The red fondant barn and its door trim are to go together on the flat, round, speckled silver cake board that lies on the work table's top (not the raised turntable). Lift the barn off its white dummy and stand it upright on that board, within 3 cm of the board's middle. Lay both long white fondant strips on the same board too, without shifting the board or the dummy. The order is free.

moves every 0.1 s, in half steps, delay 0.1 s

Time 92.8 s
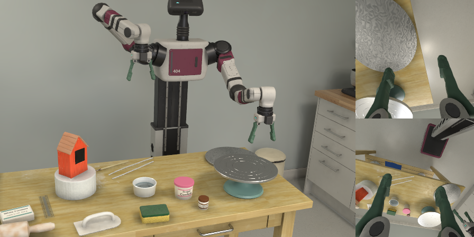C519 R463611705500600500594500533100e414540735 L602670674500600500595500533100e580629730

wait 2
R505498497499504496500
R512496490498512489500
R520494482499520484500
R526490473501528478500
R534484466500538469500
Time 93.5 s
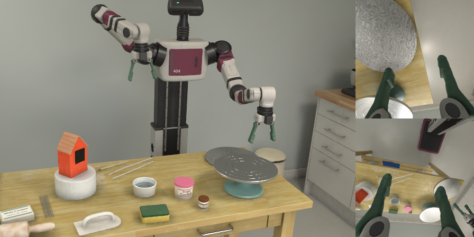C519 R465611702507600499597493525100e412542734 L602670674500600500595500533100e580629730

R537478459502546462500
R539470451507552457500
R539464443513558450500
R538456435518564443500
R532448425526568436500
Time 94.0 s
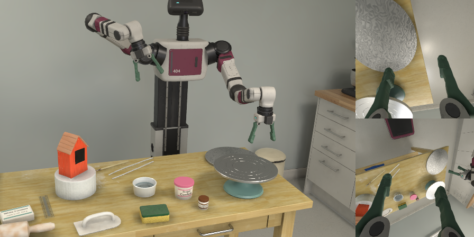C519 R475604690542591494588458480100e405553730 L602670674500600500595500533100e580629730

R522442417535572432500
R509438408544574426500
R493438398554574419500e483596476
R474444390563572413500e489604475
R455454386573566407500
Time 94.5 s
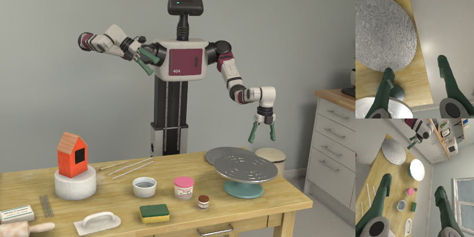C519 R479588667582552477514443419100e398576724 L602670674500600500595500533100e580629730

R437470380580562400500
R426486378583558397500
R421496379579554398500
R418500385574552401500
R416500392568550402500
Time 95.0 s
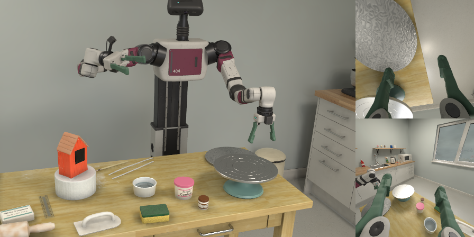C519 R462581635584499446449536421100e401604718 L602670674500600500595500533100e580629730

R408500401560550398500
R399502407551552394500
R393510418543550393500
R392522432535548393500
R399538446530548398500
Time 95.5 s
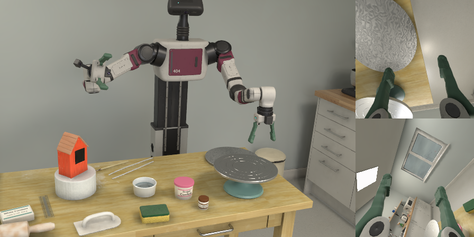C519 R436582608536478409500597476100e409618713 L602670674500600500595500533100e580629730

R410556461528546404500
R422568473525544409500
R438578485524542413500
R454584494521540419500
R467588501522540427500
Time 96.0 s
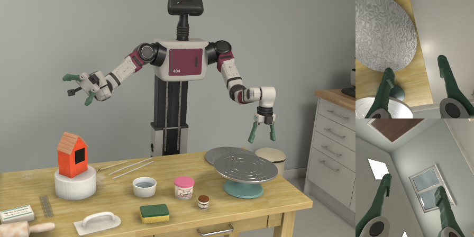C519 R413599597482497402573567485100e419625707 L602670674500600500595500533100e580629730

R480588508520538435500
R493582513518534443500
R503576517519530451500
R508566520517528457500
R510558521516524464500
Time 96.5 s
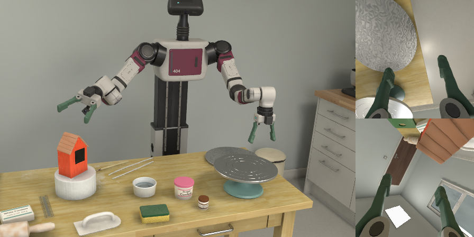C519 R408623599460533415591520464100e428628703 L602670674500600500595500533100e580629730

R510546519512520472500
R511536515511516478500
R510526512508512483500
R507516508506508489500
R503508505
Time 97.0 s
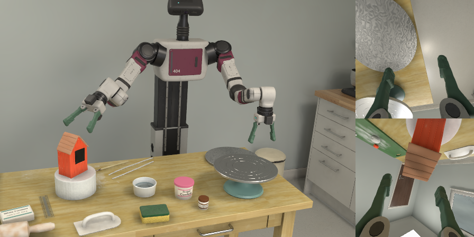C519 R411635604456552427586501449100e433629701 L602670674500600500595500533100e580629730

hold
R500500500500500500500
hold
hold
R495504493
R489510485
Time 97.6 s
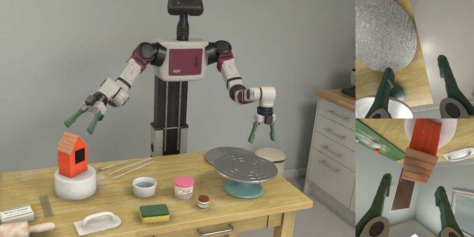C519 R412636604456555429585500448100e434629700 L602670674500600500595500533100e580629730

R481520472
R476528460498498500500
R476530458
R479526465
R486516479500500502500
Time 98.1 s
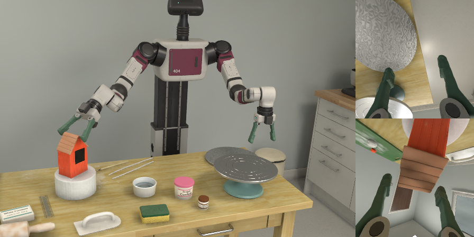C519 R406642596457555428586499449100e438625695 L602670674500600500595500533100e580629730

R494508491
R499502496
hold
hold
R500500500500500500469
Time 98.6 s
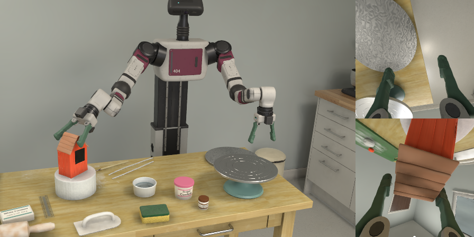C519 R405644593457554428586500449100e442621692 L602670674500600500595500533100e580629730

hold
hold
R500498502
hold
hold
hold
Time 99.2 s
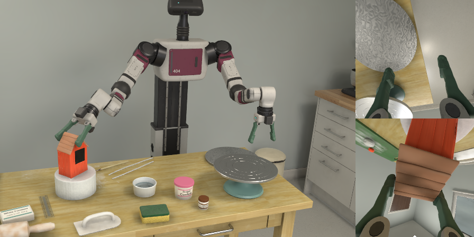C519 R405644593457554428586500449080e441621692 L602670674500600500595500533100e580629730

R500500500
hold
hold
hold
R500494500
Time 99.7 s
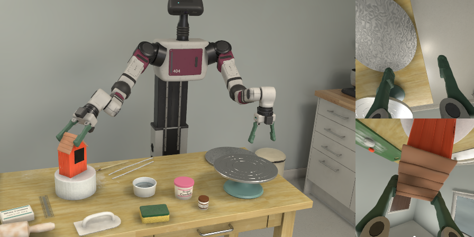C519 R405644593457554428586500449070e441621692 L602670674500600500595500533100e580629730

R500488500
R500476500
R500470500
R502472502
R502480502
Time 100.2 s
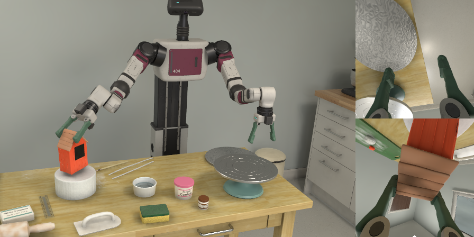C519 R404640592457554428586500449070e441620691 L602670674500600500595500533100e580629730

R500490502
hold
hold
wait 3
R502496502
R502496502
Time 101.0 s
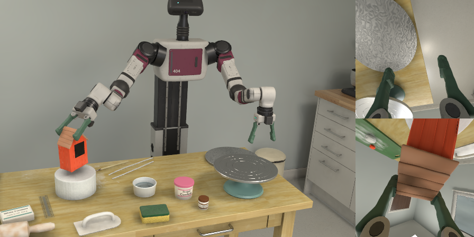C519 R404638593457554428586500449070e440620691 L602670674500600500595500533100e580629730

hold
hold
R513498507500494500500 L511500496
R528498514500488500500 L525500489
R548498524500478500500 L543498480
R568498535500470500500 L554498475
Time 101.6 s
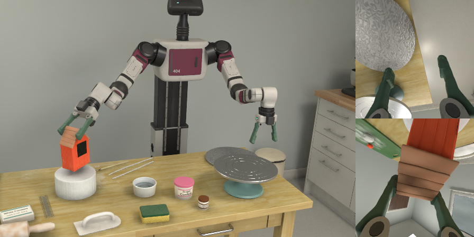C519 R407638594460554426588500452070e438623694 L604670673500600500595500533100e582627728

R580498539500464500500 L547498479
R582500540502462498500 L534498485
R581500542502462498500 L518498492
R581500542500462500500
R583502542500460500500
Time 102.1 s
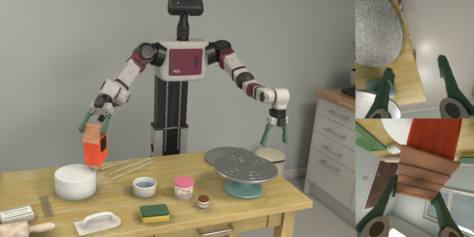C519 R428638604485554417598500482070e429633706 L615670668500600501595500533100e586611722

R585504542502460500500
R585506542502460500500
R585508542500460498500
R585508542500460498500
R583508542500460500500
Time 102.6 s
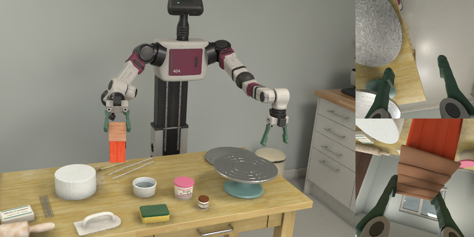C519 R450640615515554417598500518070e426638714 L615670668500600500595500533100e585611722

R583508542500462500500
R585510544502462500500
R585510544502460500500
R585508544500460498500
R583508544500460498500
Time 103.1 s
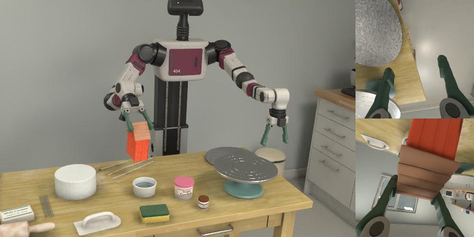C519 R472642627543555428586501551070e429643717 L615670668500600500595500533100e585611722

R582508546500460500500
R582508546500460500500
R582508546502460500500
R582508546502462500500
R580508546500462500500
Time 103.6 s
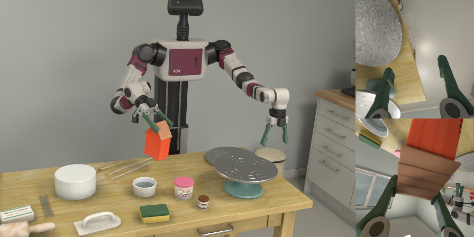C519 R495645639566554448562501579070e438647717 L615670668500600500595500533100e585611722

R580508546500462500500
R580508546500462500500
R578506545502462500500
R578508545502462500500
R578508547500462500500
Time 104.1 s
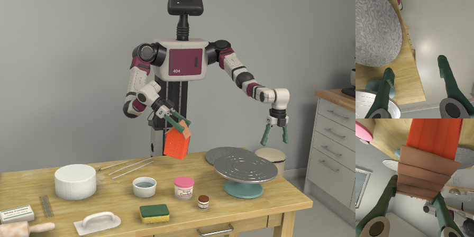C519 R517648652580555474530501595070e453650715 L615670668500600500595500533100e585612722

R578508547500462500500
R576508545500462500500 L500500502
R576508545500462500500
R576506547500462500500
R574506546502462500500
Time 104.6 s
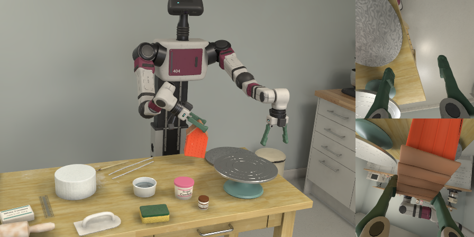C519 R538650664584554504494501600070e472649714 L615670668500600500595500533100e585612722

R574508546502462502500
R574508544500464502500
R574508544500464500500
R574508544500464500500
R572508544500464500500
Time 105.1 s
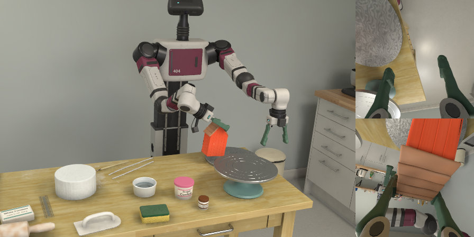C519 R559653677577554534459500591070e491642711 L615670668500600500595500533100e585612722

R571510544500464500500
R562514536498470502500
R550518527498476502500
R527522516500486500500
R509524506500496500500
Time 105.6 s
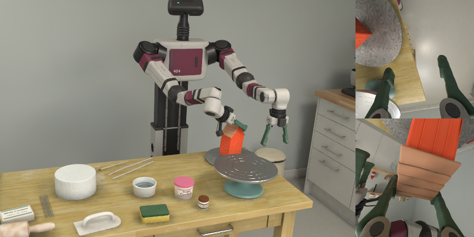C519 R577657688562555556433500574070e506625707 L615670668500600500595500533100e585612722

R500518498
R498514498498502502529
hold
hold
hold
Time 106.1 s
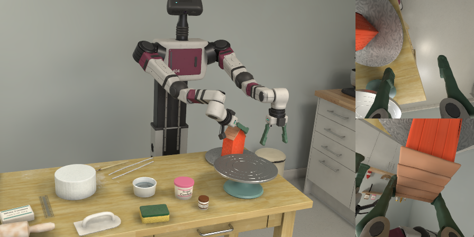C519 R578660689561555557431501572070e508622706 L614669668500600500595500533100e585612722

R502502500502500500500 L502500500
hold
hold
hold
hold
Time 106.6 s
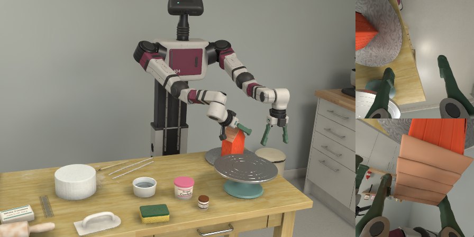C519 R579661689561555558431500572099e508622706 L615670668500600500594500533100e586612722

hold
hold
hold
hold
R496500497
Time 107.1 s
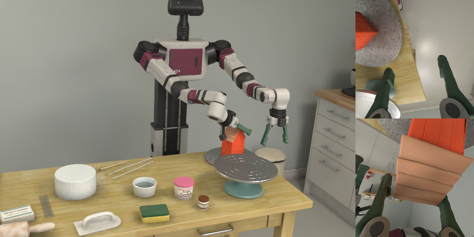C519 R579661689561555558431500572099e508622706 L615670668500600500594500533100e586612722

hold
hold
hold
R493494494 L498498500
R484486486
R470476475
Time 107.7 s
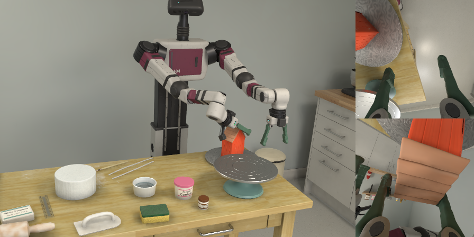C519 R578661688561555558431500573099e507622705 L615670668500600500595500533100e585612722

R458470467500502500460
R446480466501508504460
R434496472503516507460
R425512478502524511500
R418524481503530515460
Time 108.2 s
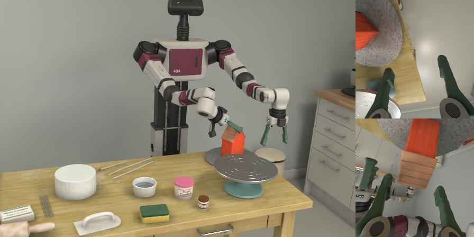C519 R566656679563557553436498577094e498628703 L614670668500600500595500533100e585612722

R416530482503534515464
R416532482503534515500
R416532482503534515500
R416532482505532515500
R419532485503532517500
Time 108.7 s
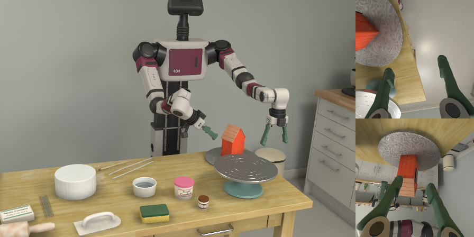C519 R543663674568565533465489593050e482645711 L614670668500600500595500533100e585612722

R423530488500532518500
R426530491500532518500
R428530491500532520500
R430530491502530521500
R430530491502530521500
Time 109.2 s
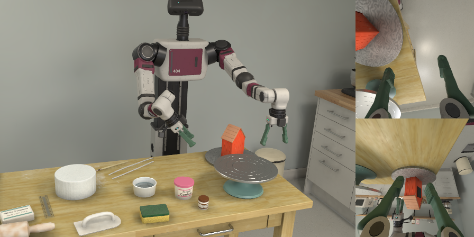C519 R522672670564576513497486599050e469653718 L614670668500600500595500533100e585612722

R428530491500532520500
R428530491498532520500
R428530493500532518500
R428530493500532520500
R428530491500532520500
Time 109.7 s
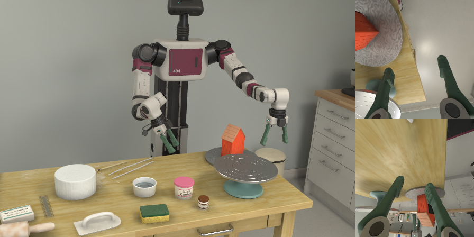C519 R502680668550587496530487595050e460656725 L614670668500600500595500533100e585612722

R428528491500530520500
R428528493500530520500
R427528497500532518500
R429526499501530516500
R434522502503528517500
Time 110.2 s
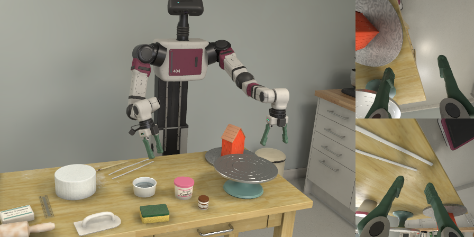C519 R482688666530594484558496581050e453658731 L614670668500600500595500533100e585612722

R450516504501522513500
R469510502501514506500
R485504501501506504500
hold
R502500500500500500500
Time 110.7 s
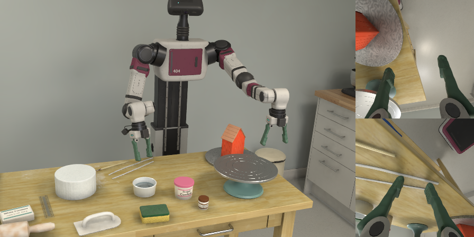C519 R470692666518596481571501570050e448658734 L614670668500600500595500533100e585612722

hold
hold
R500504500
R500510500
R500512500
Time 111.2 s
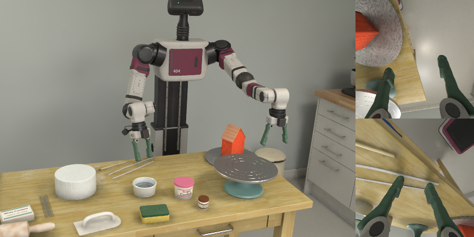C519 R470693666518597481571500570050e449658734 L614670668500600500595500533100e585612722

R500510500
R500510500
R500512500
R500500500
hold
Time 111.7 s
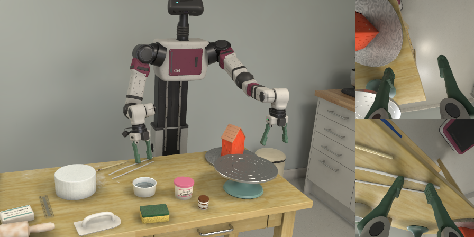C519 R470694666518596481571501570050e449659735 L614669668500600500595500533100e585612722

hold
hold
hold
hold
R500504500
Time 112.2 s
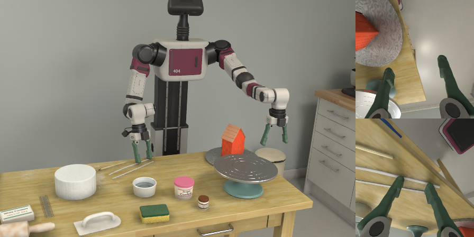C519 R470694666518596481571500570050e449659735 L614670668500600500595500533100e585612722

R500506500500500500490
R500506500500500500490
R500506500500500500490
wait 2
R500506500502500500490
R498504500502500500490
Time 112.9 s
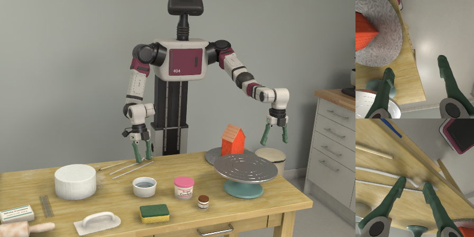C519 R470695666518596481571501570040e449659735 L615670668500600500595500533100e585612722

R498504500500500500490
R500504500500500500490
R500504500500500500490
R500504500500500500490
R500504500500500500490
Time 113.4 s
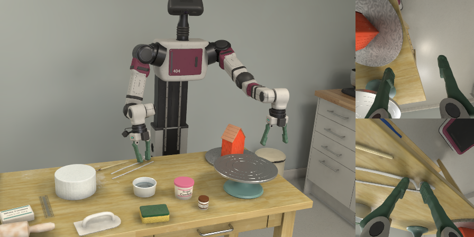C519 R470695666518597481571501570024e449659735 L614670668500600500595500533100e585612722

R500502500500500500491
R500502500500500500492
hold
R498502500500500500497
hold
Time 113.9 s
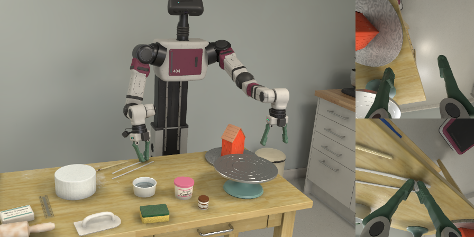C519 R470695666518597481571501570005e450659735 L614670668500600500595500533100e585612722

R500500500
hold
R500496500500500500505
R500492500
R500492500
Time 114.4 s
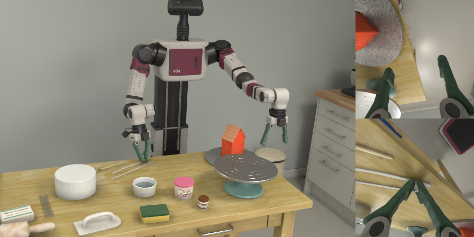C519 R470695666518597481571500570001e449659735 L614670668500600500595500533100e585612722

hold
R500500500500500500497
hold
hold
hold
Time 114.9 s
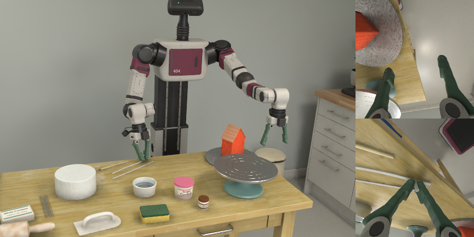C519 R470694666518597481571501570003e449659734 L614670668500600500595500533100e585612722

R500500500500500500510
R500500500500500500505
hold
hold
hold
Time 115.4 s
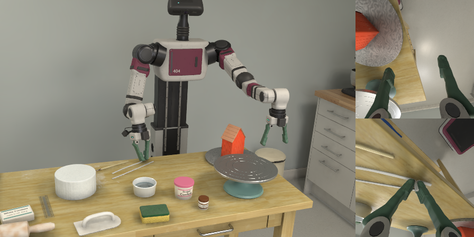C519 R470694666518597481571501570007e449659734 L614670668500600500595500533100e585612722

hold
hold
hold
hold
hold
R502490500
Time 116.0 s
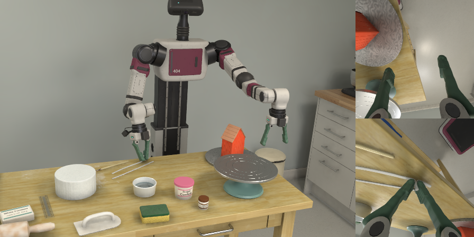C519 R470694666518597481571501570003e449659734 L614670668500600500595500533100e585612722

R506480499498498498500
R511476496498496498500
R507486497498496498500
hold
hold
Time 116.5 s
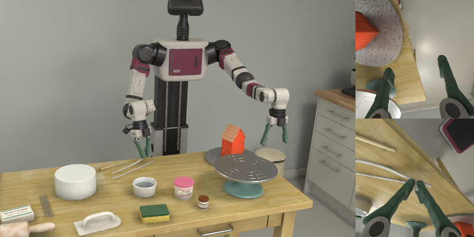C519 R472690666520596481570500572003e449658733 L614670668500600500595500533100e585612722

R511488498499496496500
R524470495500494490500
R543448489500488482500
R560430486499482473500
R571418484500480469500
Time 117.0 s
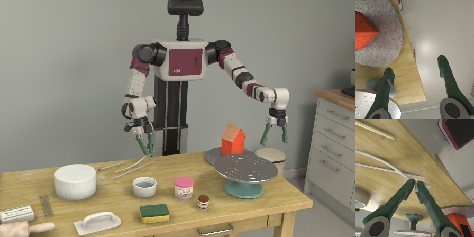C519 R477684664528594481566495575003e448657730 L614670668500600500595500533100e585612722

R573414485501480467500
R573412485501480465500
R575414485501478467500
R579424486498478471500
R584436487497478477500
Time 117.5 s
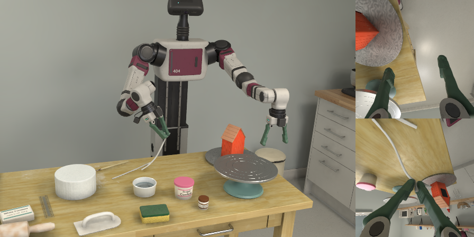C519 R497661660557582490546479586003e444648715 L614670668500600500595500533100e585612722

R596456492494478489500
R605476496490476498500
R611486497487476501500
R613488499487478503500
R610490501489478506500
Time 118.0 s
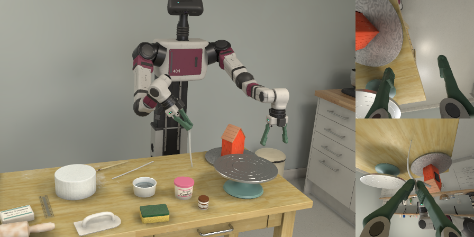C519 R523650658565576499524481595003e468644706 L614670668500600500595500533100e585612722

R606490500489478506500
R607490498487478505500
R607490498487478503500
R607490498487478503500
R605492496487480503500
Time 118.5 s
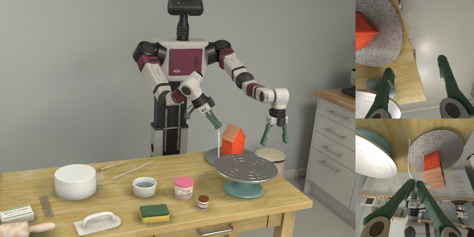C519 R553648658561579505502492600003e496633705 L614670668500600500595500533100e585612722

R597494494489484504500
R583498495491488502500
R562504495
R540512496498498498500
R506522499501494496500
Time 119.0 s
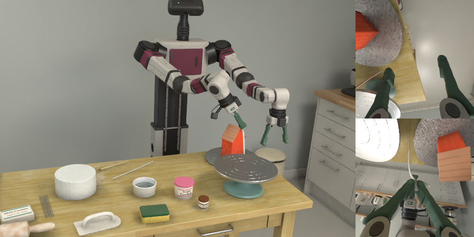C519 R578647658558581508487500599003e511613703 L615670668500600500595500533100e585612722

R474534505501488496500
R450544516501480494500
R435550525503474495500
R435552535503468495500
R440554544504466493500
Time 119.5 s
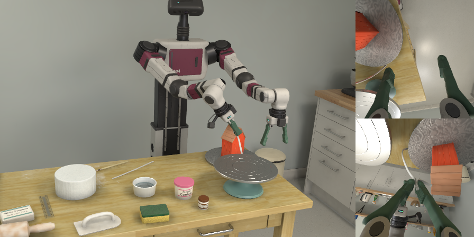C519 R571657661559579518472499596003e506621703 L614670668500600500595500533100e585612722

R446558552504466493500
R451558557503464495500
R457558560503464495500
R461558559503468495500
R468556555505472495500
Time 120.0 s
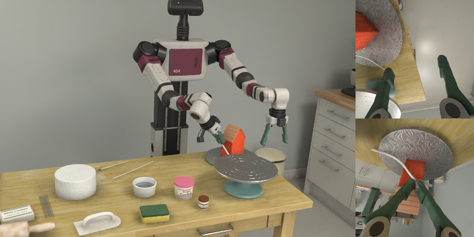C519 R556673675555575538443500582003e497635709 L614670668500600500595500533100e585612722

R474554548503476496500
R484550536502484498500
R493546523502492500500
R498534512
R499520506500500500524
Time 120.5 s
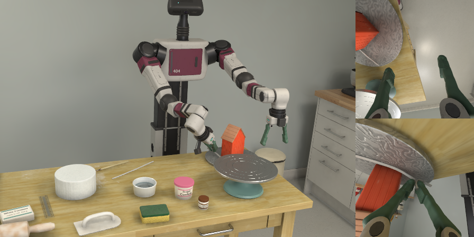C519 R551687686549572550429500570003e496640714 L614670668500600500595500533100e585612722

R500510500
hold
hold
hold
hold
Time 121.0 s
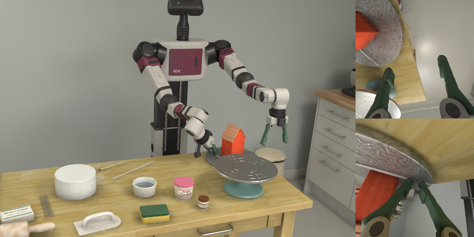C519 R550690687549572550429500570016e496641714 L614670668500600500595500533100e585612722

hold
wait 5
R502500502
hold
hold
R500498500
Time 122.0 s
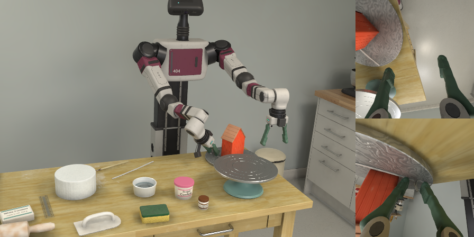C519 R551690687549572550429500570027e496641714 L614670668500600500595500533100e585612722

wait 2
R495492495
R486482487
R476472479500502500500
R465464472500508500522
R455468472502518502500
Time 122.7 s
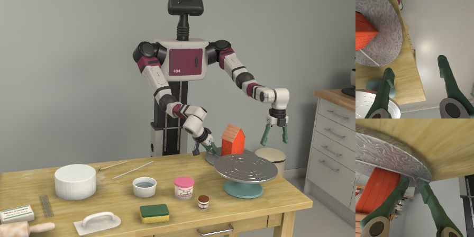C519 R548686684549572549429500570027e494641713 L615670668500600500595500533100e585612722

R450476475503528505500
R446482476505534505500
R444486476505536505500
R444488476505536505500
R446488476505536505500
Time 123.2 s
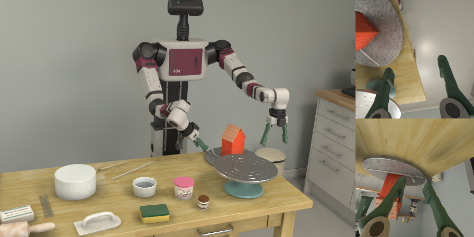C519 R534680677557573537450496587045e481648714 L614670668500600500595500533100e585612722

R444486476505538505500
R444486476503538505500
R446492476501536506500
R447498479500534508500
R449504481498534512500
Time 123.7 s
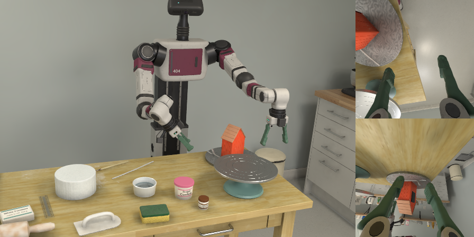C519 R519676670563576517484491598049e466652718 L614670668500600500595500533100e585612722

R448512483497534516500
R450514483495534515500
R450514483494534517500
R448516485494532517500
R448516485494532517500
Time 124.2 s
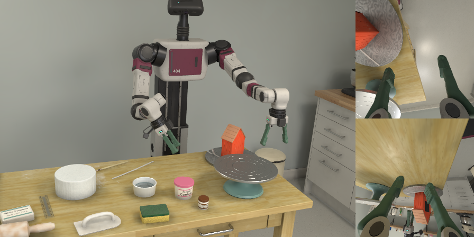C519 R505679665554584494518495598049e460656724 L614670668500600500595500533100e585612722

R448514485494534517500
R450514485494534517500
R448516485494534519500
R448516485494532519500
R448520487503526517500
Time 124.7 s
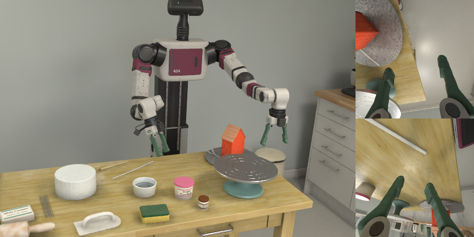C519 R490683661535590475548505588049e459658730 L614670668500600500595500533100e585612722

R445524488513522517500
R446528486521516517500
R450530487526510514500
R461524492523506509500
R474516497513504507500
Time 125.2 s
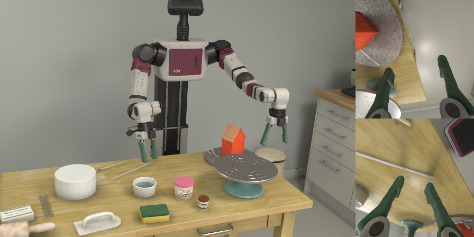C519 R476690657517597483562503578049e455655724 L614670668500600500595500533100e585612722

R488506499505502503500
hold
hold
hold
R500502500
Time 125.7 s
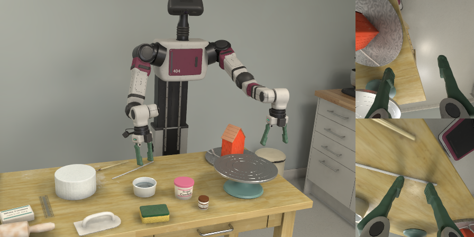C519 R472692657514598489564500577049e454654721 L614670668500600500595500533100e585612722

R502506498500502500500
R505508497
R505508497500502500500
R502510500
R500512502
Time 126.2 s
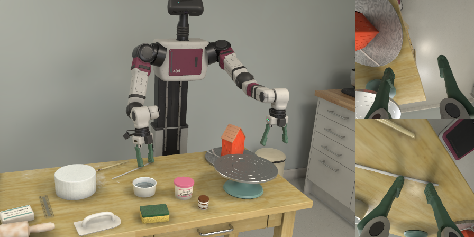C519 R473694656514598489565500576049e455654721 L614670668500600500595500533100e585612722

R498512500
R500500500
hold
R498502498
hold
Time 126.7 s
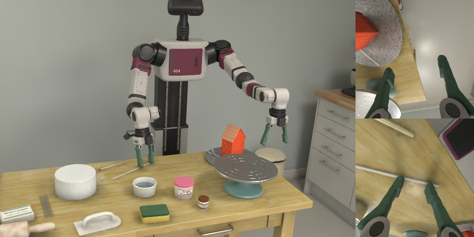C519 R473695656514598489565500576049e455654721 L614670668500600500595500533100e585612722

hold
hold
R498504500
R498506500500500500490
R500506502500500500490
R500506502500500500490
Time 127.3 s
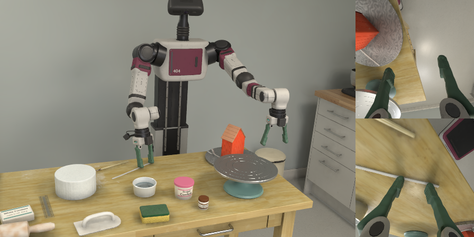C519 R473695656514598488565500576049e455654721 L615670668500600500595500533100e585612722

hold
hold
R498506500502500500490
R498506500502500500490
R500506500500500500490
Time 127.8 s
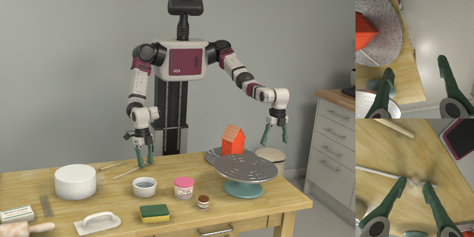C519 R473695656514598489565500576040e455654721 L614670668500600500595500533100e585612722

R500506500500500500490
R500504500500500500490
R498504500500500500490
R498504500500500500490
R500504500500500500490
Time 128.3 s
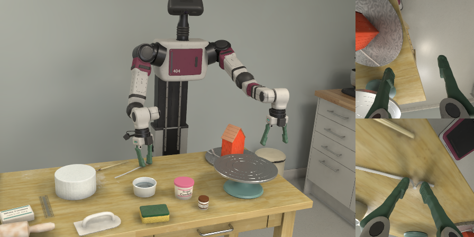C519 R473695656513598488565500576024e455654721 L614670668500600500595500533100e585612722

R500502500500500500491
R500502500500500500493
R500502500500500500497
hold
hold
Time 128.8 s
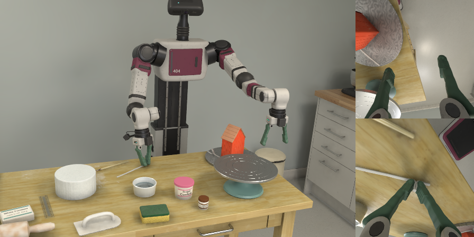C519 R473695656513598489565500576004e455654722 L614670668500600500595500533100e585612722

R500500500
R500496500
R500492500
R500492498
hold
hold
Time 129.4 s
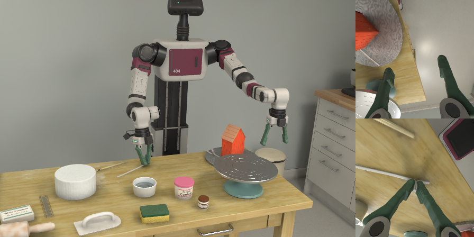C519 R473694656513598489565500576002e455654721 L614670668500600500595500533100e585612722

hold
R500492500
R504480501500498498500
R519464496497494493500
R537448491492488488500
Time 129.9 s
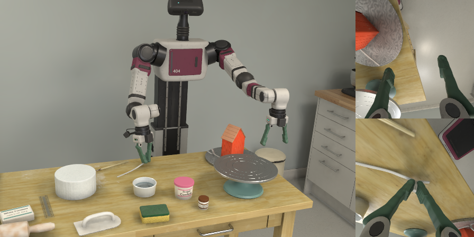C519 R474691656515598489564500577002e455654721 L614670668500600500595500533100e585612722

R553436489489482483500
R566432487486476479500
R573430485485474476500
R573430485487474477500
R574432487487474477500
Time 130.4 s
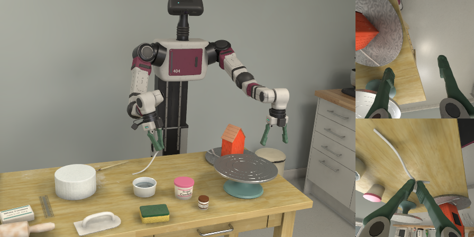C519 R490673652534592482547500588002e456651716 L614670668500600500595500533100e585612722

R576436489488476479500
R585450495491476484500
R594462499496476491500
R603472505498478498500
R606480510500480500505
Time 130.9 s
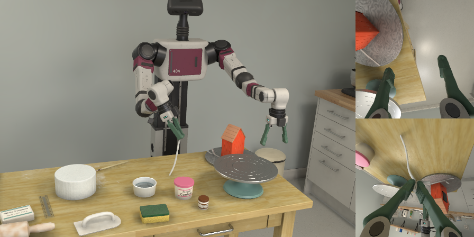C519 R513659651551585485526502597002e467647709 L614669668500600500595500533100e585612722

R608482511502480502500
R608482511502480502500
R606482512500478500500
R604482512500478500497
R606482510500480502500
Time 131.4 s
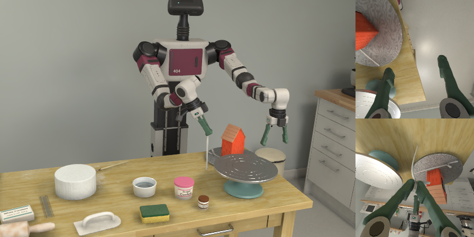C519 R543654654551586497505501600004e492637707 L615670668500600500595500533100e585612722

R606482510500482502500
R600484509500484500508
R593488505500486500500
R575496502500492500500
R555504501
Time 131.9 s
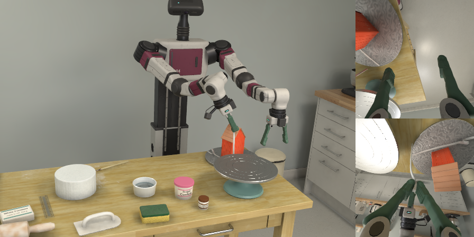C519 R571651657549587506489500599003e508618704 L615670668500600500595500533100e585612722

R526514501501498496500
R500524502501492496500
R468536508501484494500
R445542517502478492500
R435548525504472491500
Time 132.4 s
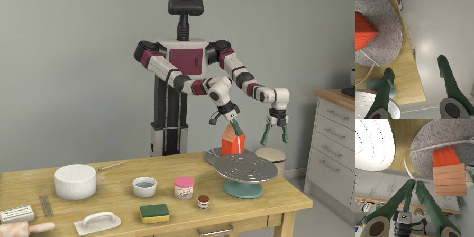C519 R572657659551585512479499598003e510613703 L615670668500600500595500533100e585612722

R435550535504468491500
R440552544504466493500
R446554552504466493500
R452556555506466491500
R455556556506466491500
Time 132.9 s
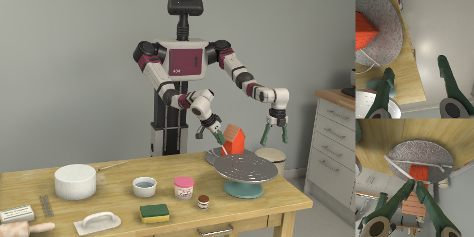C519 R556671670551580530451499587003e499632707 L614670668500600500595500533100e585612722

R461554551504470493500
R468554544503476495500
R481550533503484496500
R492544521
R500532510500498500500
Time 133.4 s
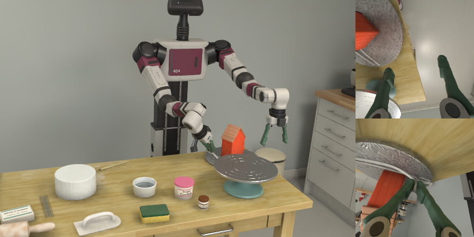C519 R547686681548576543433500574003e494641713 L614670668500600500595500533100e585612722

R501520504500498502525
R500510502
hold
hold
hold
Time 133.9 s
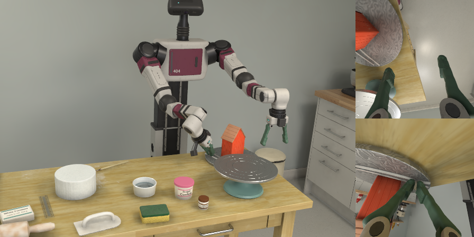C519 R547690682547577544432500573005e495641714 L614670668500600500595500533100e585612722

hold
hold
hold
hold
hold
R497492495
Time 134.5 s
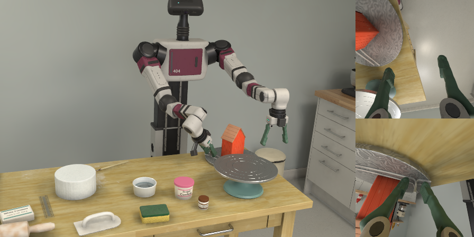C519 R547690682547577544432500573028e495641714 L614670668500600500595500533100e585612722

R490482490
R479466481500504498500
R471454473503508496540
R466448468506514491540
R462446465509520488540
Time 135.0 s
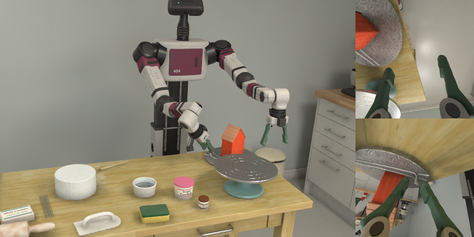C519 R543681677550575542436500576028e491642712 L615670668500600500595500533100e585612722

R462446465511524486540
R466448466512526484539
R475462474509520488500
R483476484506512493500
R493488492503506496500
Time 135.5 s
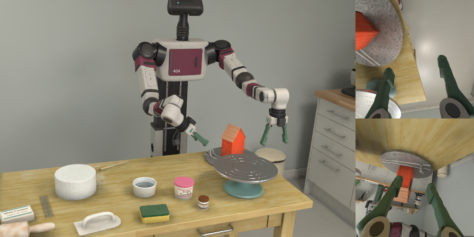C519 R534669669566565536452500588060e476643707 L614669668500600500595500533100e585612722

hold
hold
R500500500
hold
hold
hold
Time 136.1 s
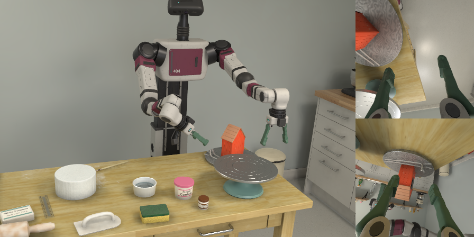C519 R533668669568564536454500589070e474643706 L615670668500600500595500533100e585612722

hold
hold
hold
hold
hold
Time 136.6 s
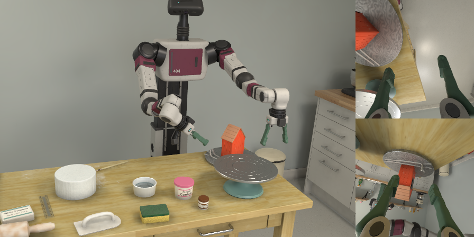C519 R533668668568564536453500589070e474643706 L615670668500600500595500533100e585612722

hold
hold
hold
hold
hold
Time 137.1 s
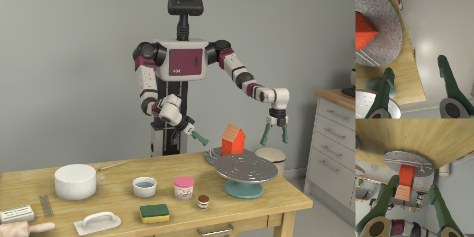C519 R533668668568564536453500589070e474643706 L614670668500600500595500533100e585612722

done
